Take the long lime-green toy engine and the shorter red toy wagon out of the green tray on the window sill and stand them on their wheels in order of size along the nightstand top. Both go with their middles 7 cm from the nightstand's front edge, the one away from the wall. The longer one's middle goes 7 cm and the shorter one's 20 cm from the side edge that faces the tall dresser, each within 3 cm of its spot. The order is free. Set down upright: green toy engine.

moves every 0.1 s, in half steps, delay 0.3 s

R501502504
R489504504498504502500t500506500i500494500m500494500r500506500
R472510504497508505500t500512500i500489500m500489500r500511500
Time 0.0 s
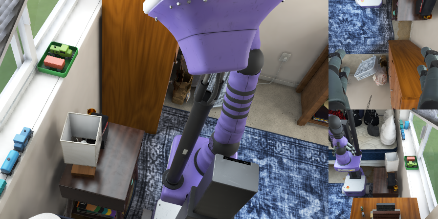C553 R573706507500600500402500520126t518426647i518574647m482574647r482426647e595687444

R450518504494516509500t500511500i500489500m500489500r500511500
R427524505490524512500t500509499i500489499m500489499r500511499
R414528508489528515500t500506500i500489500m500489500r500511500
R407530507489528517500t500505500i500489500m500489500r500511500
R407530505490530519500t500506500i500488500m500488500r500512500
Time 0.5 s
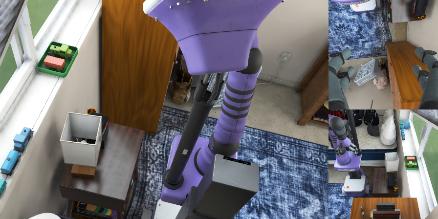C553 R564708507495600497404496529109t518438647i518562647m482562647r482438647e595687445

R407530505490532519500t500507500i500489500m500489500r500511500
R405530505490530519500t500508500i500489500m500489500r500511500
R405530505490530519500t500508500i500488500m500488500r500512500
R407532505490530519500t500508500i500490500m500490500r500510500
R407532505490530519500t500509500i500495500m500495500r500505500
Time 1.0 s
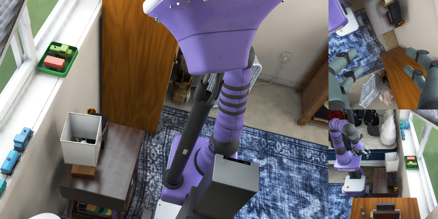C553 R538716507478597491418487556082t518448647i518546647m482546647r482454647e590689451

R405532505490530519500t500509500i500497500m500497500r500504500
R405530505490530519500t500506500i500499500m500499500r500501500
R405530503490532519500t500508499i500485497m500485497r500515497
R405532503490532519500t500502500i500499500m500499500r500501500
R407532505490530519500t500507499i500492499m500492499r500508499
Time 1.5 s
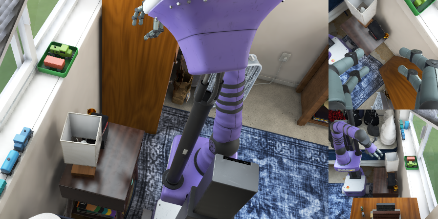C553 R511724507459591490441482578059t518461647i518536647m482536647r482465647e585691454

R407532505490530519500t500501500i500506501m500506501r500494501
R405532503490532519500
R405532503490532519500
R405532505491530518500
R405532505491530518500
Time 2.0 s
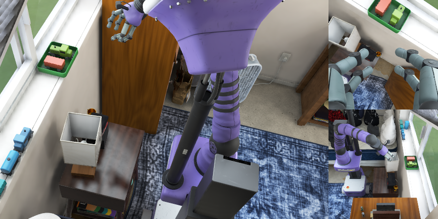C553 R484733507443582495469485594047t518467646i518530646m482530646r482470646e579693456

R405532503491530518500r500499500
R407532503491530518500
R415528505491528516500
R427524505493524514500
R444520503494520511500
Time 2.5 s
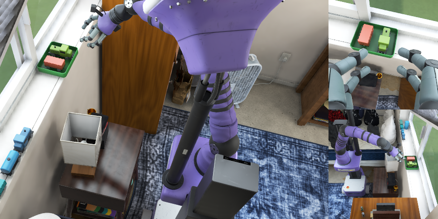C553 R457741507430571505500493600051t518466646i518534646m482534646r482467646e569697459

R460516504498514509500
R478510502499508504500
R493506504
hold
hold
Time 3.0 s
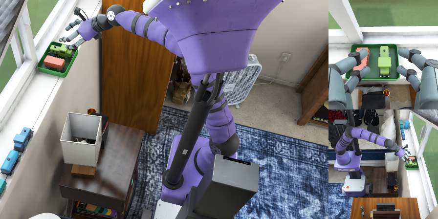C553 R440746507425565514519500598051t518466646i518534646m482534646r482466646e559702459

hold
hold
hold
R501506506
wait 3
R487512507
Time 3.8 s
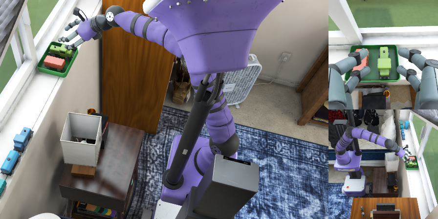C553 R440746508425564515520500598051t518466646i518534646m482534646r482466646e558703459

R471520510
R458532513
R453542512
R465548509
R483546508
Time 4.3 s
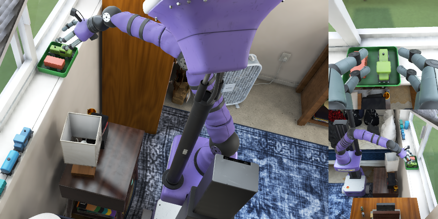C553 R436749509425565515520500598051t518466646i518534646m482534646r482466646e555705460

R496536503
R500528502
R500516502
R501508504
hold
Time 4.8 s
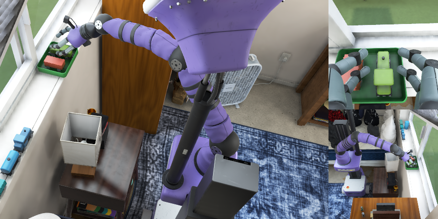C553 R430759510425564515520500598051t518466646i518534646m482534646r482466646e549712464

hold
Rt500502500i500497500m500497500r500503500
Rt500508500i500492500m500492500r500508500
Rt500511500i500488500m500488500r500512500
Rt500511500i500488500m500488500r500512500
Rt500504500i500494499m500494499r500506499
Rt500511496i500482493m500481493r500519493
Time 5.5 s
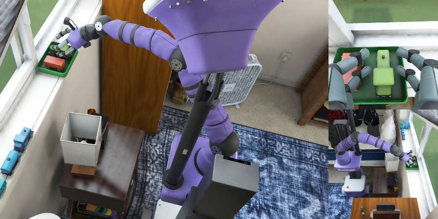C553 R430760510425564515520500598043t518471646i518529647m482529647r482470647e549712464

Rt500521490i500469484m500466483r500534483
Rt500527486i500463478m500457475r500543475
Rt500518491i500476486m500458477r500542477
Rt500509496i500488495m500463482r500536482
R500500502t500502499i500498500m500472488r500528488
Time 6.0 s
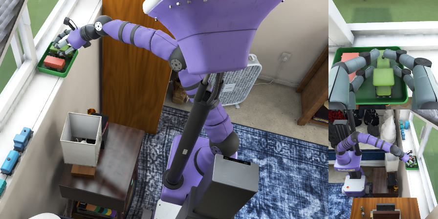C553 R430761510425565515520500598000t518491641i518503638m482523646r482477646e549712464

R500488502t500495501i500506503m500481493r500519493
R500474502t500488504i500515506m500491498r500509498
R504460501t500485505i500520507m500498500r500502500
R508450500t500496501i500506502m500486496r500514496
R522456498t500513494i500484491m500471487r500529487
R532472495t500527486i500465479m500457476r500543476
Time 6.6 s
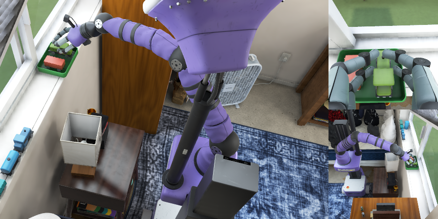C553 R430756510425565515520500598011t518484643i518510642m482524646r482476646e549712463

R530484498t500522489i500471482
R522492499t500511494i500485491r500541477
R510498500500500500500t500505498i500493497m500466484r500534484
Rt500499501i500501502m500474490r500525490
Rt500492503i500510505m500484495r500516495
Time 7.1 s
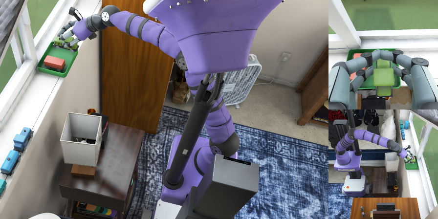C553 R436747509425564515520500598000t518491640i518501637m482523646r482477645e554706461

Rt500486505i500519507m500494499r500506499
Rt500486505i500520507m500497500r500502500
R510504500t500501500i500500499m500483494r500517494
R528506496t500518492i500477488m500467484r500533485
R553506491500496500500t500528486i500464479m500457475r500543476
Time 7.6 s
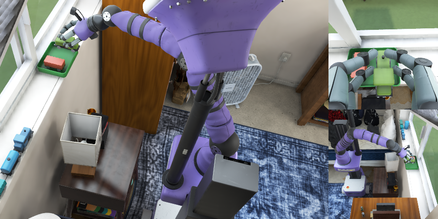C553 R437746509425564515520500598017t518481644i518513643m482524646r482476646e555705460

R577508486500486500500t500520489i500473484
R592510481498476500500t500509496i500488494m500461480r500539480
R600512479498470498500t500502499i500497499m500470486r500531486e577458470
R603516477500466498500t500496502i500505503m500479492r500522492e568464465
R603522477500464498500t500489504i500514507m500488497r500512497
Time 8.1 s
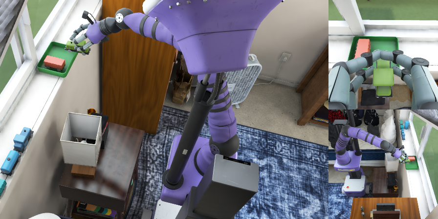C553 R450747505424564510513500599000t518492640i518501637m482522645r482477646e566699459

R602532479498464498500t500484505i500521508m500498500r500502500
R598540478498464500500t500492503i500512505m500491498r500509498
R591550477500464500500t500510496i500488494m500475490r500525490
R586560480500464498500t500525488i500467481m500460478r500540478
R578570482498464498500t500524488i500467480m500457476r500543476
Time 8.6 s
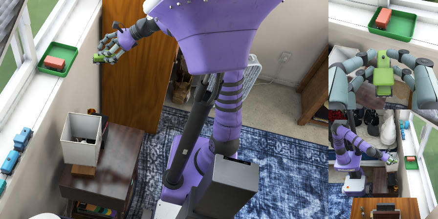C553 R479753498424564486482500598022t518478645i518516644m482524646r482476647e584692457

R570580483498464498500t500513493i500481489r500542476
R560590486498464498500t500506497i500492496m500465483r500535483
R549596490500464498500t500499500i500501501m500474489r500526489
R539600492500466500500t500493503i500509505m500483495r500517495
R531602492500466500500t500487505i500518508m500494499r500507499
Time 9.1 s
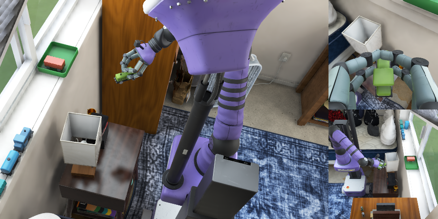C553 R501771491433564462451500587000t518491640i518501637m482522645r482477646e591694463

R523606493500466498500t500486505i500520507m500498500r500502500
R514606497500466498500t500501500i500500499m500482494r500518494
R508606498500466500500t500518492i500476487m500466483r500535483
R504608499500466500500t500527486i500464478m500457475r500543475
R498610498500466500500t500519490i500474484m500458476e448558535
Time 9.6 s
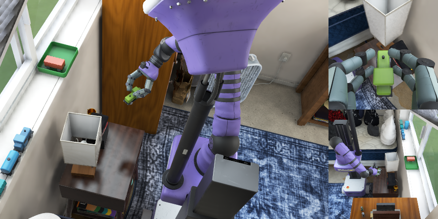C553 R511800488449564443425500566025t518478645i518518645m482524646r482476647e589707482

R496610499500468500500t500509496i500488494m500462480r500539480
R496608499502468500500t500502499i500497499m500470486r500531486
R496608501502466500500t500496502i500505503m500479492r500521492
R496608499500472500500t500489504i500514506m500488497r500512497
R496610499500482500500t500484505i500522508m500498500r500502500
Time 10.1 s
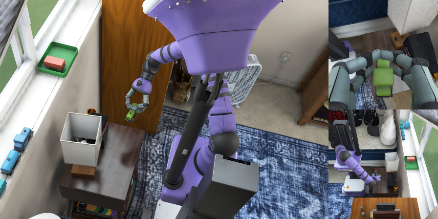C553 R512830486470564429408500539000t518491640i518502637m482522645r482477646e578730499

R498610500502490500500t500492503i500512505m500491498r500509498
R498608500502496500500t500510496i500488494m500474489r500526489
R498598502t500526488i500467481m500459478r500541478
R498584502t500524488i500467480m500457476r500543476
R498566502t500513493i500481489m500458476
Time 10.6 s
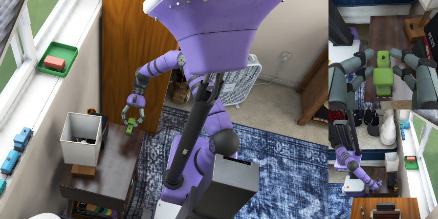C553 R511857485485564425402500520026t518477645i518519645m482524646r482476647e566756505

R498550502t500506498i500492497m500465483r500535483
R499536504t500499500i500501501m500474489r500526489
R499528504t500493503i500509505m500483495r500517495
R499522504t500487504i500518507m500493498r500507498
Rt500486505i500520508m500498500r500502500
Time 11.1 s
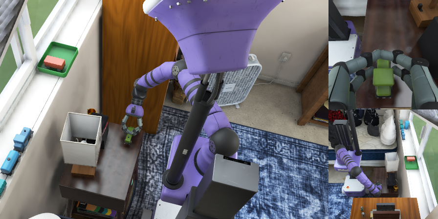C553 R511878485485564425402500520000t518491640i518502637m482522646r482477646e563774507

Rt500501500i500501500m500483494r500518494
Rt500518493i500477488m500467485r500534485
Rt500527487i500464478m500458476r500544476
Rt500519490i500473484
Rt500510494i500485490m500461478r500541478
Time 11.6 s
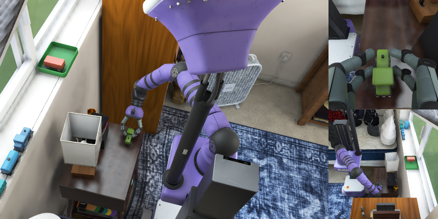C553 R511881485485564425402500520019t518481644i518516644m482523646r482476646e562778506

Rt500497500i500500501m500476489r500526489
Rt500477506i500526509m500502500r500499500
Rt500466506i500541510m500518501r500483501
R498504502t500471505i500538508m500521501r500481501
Ri500523502m500519501r500482500
Rt500496500i500508500m500508500r500493500
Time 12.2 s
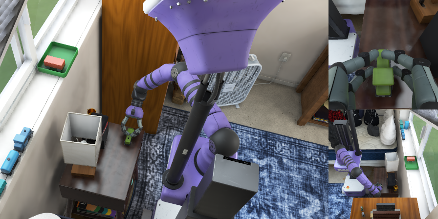C553 R511881485485564425402500520016t518480644i518512642m482524646r482475646e562778506

Rm500501500
Rr500501500
Rt500501500r500501500
Rm500499500
Ri500499500
R498502502
hold
R499496504
R499480504
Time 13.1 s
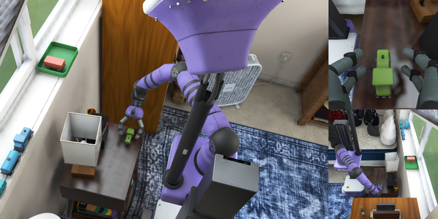C553 R511881485485564425402500520068t518458646i518542647m482541647r482458647e562778506

R499460504
R499434504
R498414502500502500500e508392490
R500402502498510500500e517378484
R500398502498520500500e533374481
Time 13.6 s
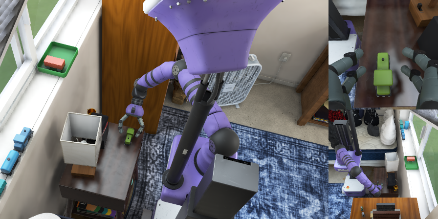C553 R511876485485564425402500520067t518458646i518541647m482541647r482458647e563773507

R502396500498526500500
R502394498498530500500
R502394500498530498500
R502396500498530498500
R500396500500530500500
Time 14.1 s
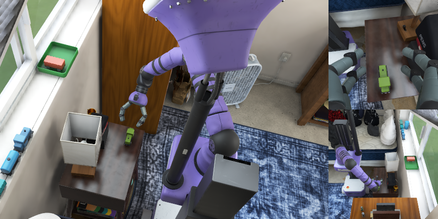C553 R511848485474564428406500533067t518458646i518541647m482541647r482458647e571746505

R500396498500530500500
R498396498498530500500
R494396501498530502500
R490394500498530502500
R484396499498530500500
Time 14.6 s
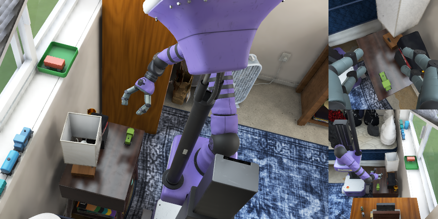C553 R511818484455565439420500560067t518458646i518541647m482541647r482458647e585719493

R476398501498530500500
R470400502498530500500
R460404504498530500500
R450410504500530502500
R438414507500530502500
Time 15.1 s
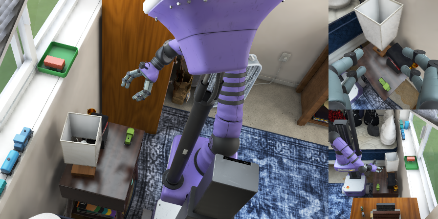C553 R507788484438565455441500581067t518458646i518541647m482541647r482458647e593698471

R428422507500530500500
R418434509500530500500
R412444510500530502500
R406454511500532502500
R400464512500532502500
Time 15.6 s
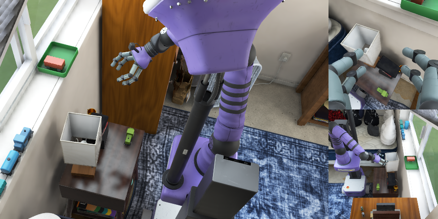C553 R492763485428565475467500594067t518458646i518541647m482541647r482458647e591690453

R395476514500532502500
R395486514500530502500
R397492513500530500500
R401498514500530500500
R415500512502524502500
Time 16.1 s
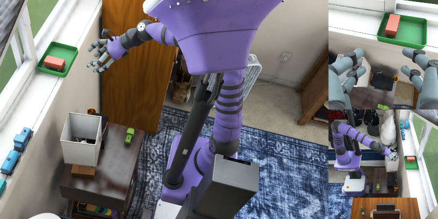C553 R465751487424565497496501600067t518458646i518541647m482541647r482458647e581691452

R433502510502516502500
R453502510
R469504508
R487506507
hold
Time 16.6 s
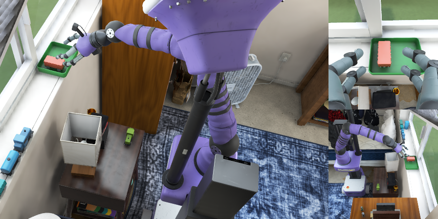C553 R440749490425564514519501598067t518458646i518541647m482541647r482458647e562697452

hold
hold
R487510507t500504500i500496500m500496500r500504500
R471518510t500505500i500495500m500495500r500505500
R460532514t500505500m500495500r500505500
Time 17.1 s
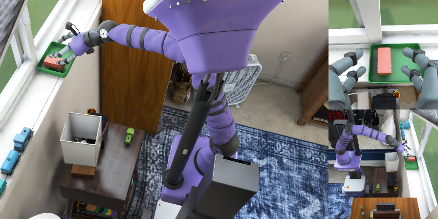C553 R435749491425564515520500598067t518458646i518541647m482541647r482458647e559699452

R458540515t500505500i500495500m500495500r500505500
R469544510t500503500i500495499m500496499r500504499
R487544507t500514498i500480496m500480496r500520496
R499536504t500502500i500496500m500496500r500504500
R501528504i500502501m500502501r500498501
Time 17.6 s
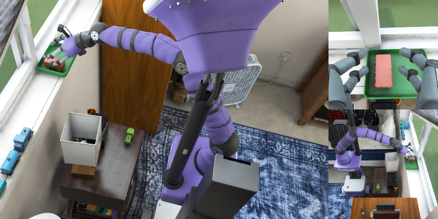C553 R427756493425564515519500598055t518465646i518536647m482536647r482464647e551705455

R500518502
hold
hold
hold
Rt500502500i500497500m500497500r500503500
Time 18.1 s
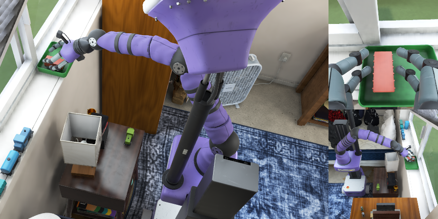C553 R426763493425564515519500598048t518468646i518531647m482532647r482468647e549708457

Rt500508500i500491500m500491500r500509500
Rt500511500i500487500m500488500r500512500
Rt500508501i500496500m500492500r500508500
Rt500508498i500487496m500487497r500513497
Rt500517494i500474489m500473489r500527489
Rt500526487i500461478m500459478r500541478
Rt500522488i500468481m500458476r500542476
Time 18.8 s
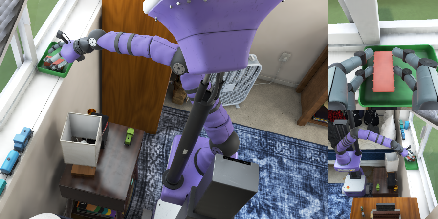C553 R426762493425564515520500598032t518476646i518523647m482525647r482475647e549708457

R501502504t500489505i500517508m500496500r500504500
R501490504i500519509m500496501r500504501
R501476504t500489505m500495501r500505501
R504460501r500507500
R510450500m500492499r500508499
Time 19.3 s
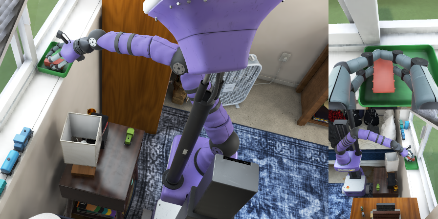C553 R426762493425564515520500598000t518491642i518502639m482523646r482477646e549708457

R522458498m500491498r500509498
R532472497t500501500i500499500m500490497r500510497
R530484498i500499500m500490497
R522492499m500489496r500511496
R510500500m500488496r500512496
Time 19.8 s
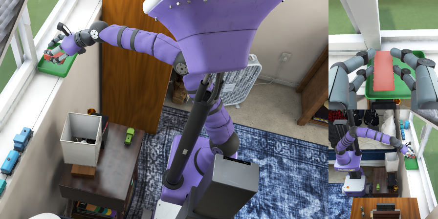C553 R428752492425564515519500598024t518480647i518520647m482524648r482476648e552704454

Rm500487496
Rm500487496r500513496
R501504504m500486495r500514495
R505504503m500485495r500515495
R520504496
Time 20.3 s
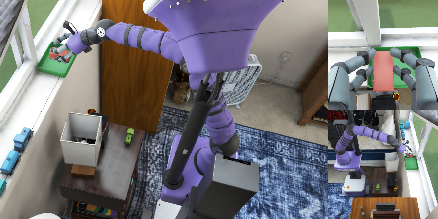C553 R433748492425564515520500598022t518481646i518519647m482524648r482476648e556701453

R538506488500498500500m500484495r500516495
R563506481500490500500m500483494r500517494
R585510474500482498500
R598512472500474498500m500482494r500518494
R601514467500466498500m500481493
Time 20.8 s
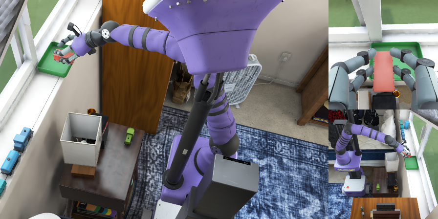C553 R439749489424564514518500598022t518481646i518519647m482523647r482477647e560698452

R601520467498464498500r500519493
R601526465498464498500m500480493r500520493
R597534466500464500500m500479493e546478446
R593544465498464500500r500521492
R587554466498464498500m500478492r500522492
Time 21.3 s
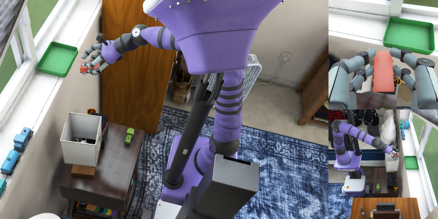C553 R466752480424564493491500600022t518481646i518519647m482523647r482477647e582690450

R581564469500464498500
R574576471498464498500m500477492r500523492
R564584473498464498500m500476491r500524491
R552592475500466498500
R542598477500466500500m500475491r500525491
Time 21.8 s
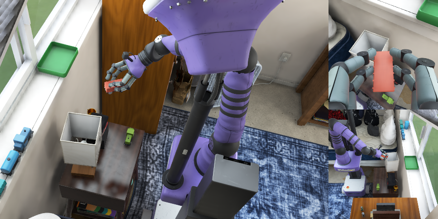C553 R490766469430564469460499591022t518481646i518519647m482523647r482477647e591688446

R533602481500464500500r500525490
R525604485500466498500m500474490r500526490
R515606485500466498500
R509606486500466500500m500473490r500527489
R504608489500466500500m500472489r500528489
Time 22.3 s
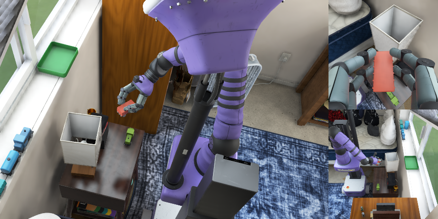C553 R503792462444564448432500573022t518481646i518519647m482523647r482477647e590695464

R500608490500466498500
R496610491500468500500m500471489r500529488
R494610491502468500500m500471488
R494608491502466500500m500470488r500530487
R492608491500468500500e423572512
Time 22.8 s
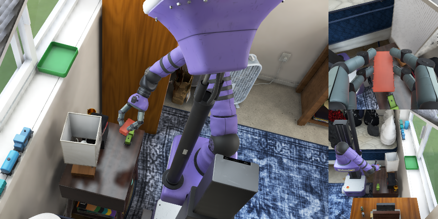C553 R506822457464564432412500547022t518481646i518519647m482523647r482477647e579716488

R494610493500476500500m500469487r500531487
R496610493502486500500
R499610494502494500500m500468487r500532486
R497606496r500533486
R498594498m500467486
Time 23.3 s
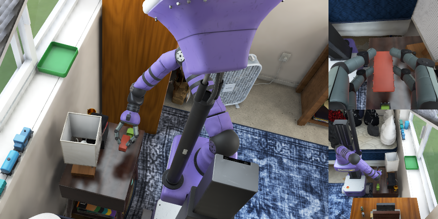C553 R505849454483563425403500522022t518481646i518519647m482523647r482477647e561742498

R500578502r500534485
R501560504m500466485
R498544502r500535484
R498532502m500465485
R498524500m500465484
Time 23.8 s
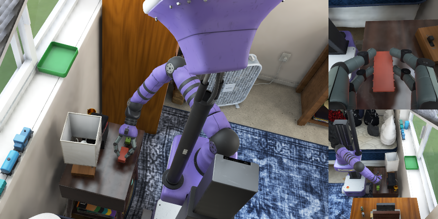C553 R505878453485564425402500519022t518481646i518519647m482523647r482477647e554765502

R498514502r500536483
Rm500464484r500537483
Rm500464483
Rr500538482
Rt500496500i500504500m500466484r500535483
Rt500491500i500509500m500472486r500530485
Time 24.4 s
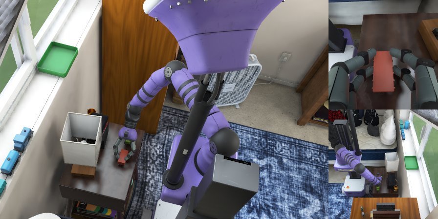C553 R505883453485564425402500520022t518481646i518519647m482522647r482477647e554772502

R498508502t500486500i500514500m500478489r500523488
Rt500483500i500517500m500486491r500516491
R500506502t500483500i500518500m500493495r500509494
R500504502m500497496r500505496
R500500502m500500498r500501498
Rm500503500r500497500
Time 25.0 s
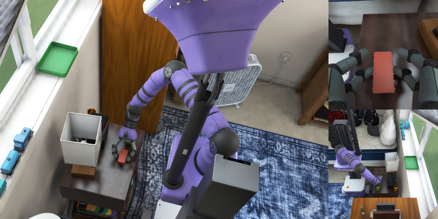C553 R505883453485564425402500520054t518465647i518534647m482523644r482477644e553772502

R498498502m500506501r500494501
R498486502m500509502r500490502
R498470502m500514503r500485503
R498450502m500513503r500486503e493432487
R500436502m500510502r500489502
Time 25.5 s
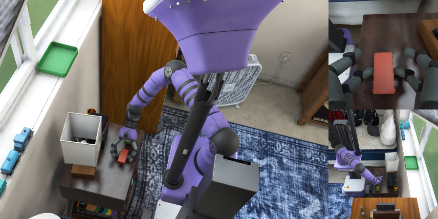C553 R505882453485564425402500520072t518456647i518544647m482528644r482473643e554771502

R500426502
R500424502
R500434502
R498446502
R498462502
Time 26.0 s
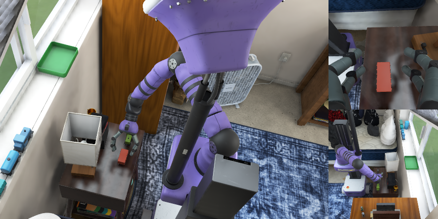C553 R505865453485565425402500520072t518456647i518544647m482543647r482457647e556757501

R498476502
R498490502
hold
R500502502
hold
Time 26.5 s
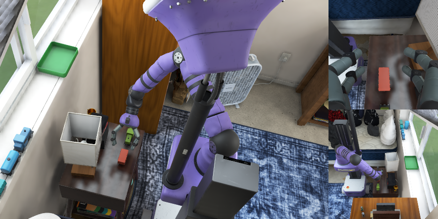C553 R505853453485564425402500520072t518456647i518544647m482544647r482456647e559745498

hold
hold
hold
hold
hold
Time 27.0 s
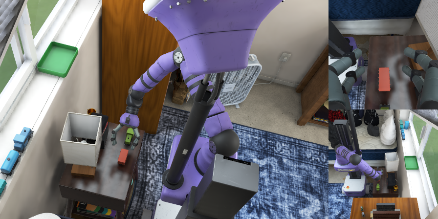C553 R505853453485564425402500520072t518456647i518544647m482544647r482456647e559744498

hold
hold
hold
hold
hold
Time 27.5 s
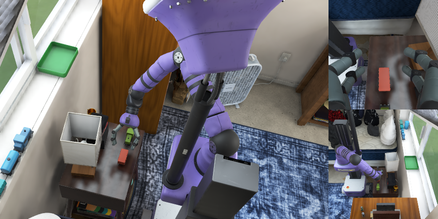C553 R505853453485564425402500520072t518456647i518544647m482544647r482456647e559744498

done
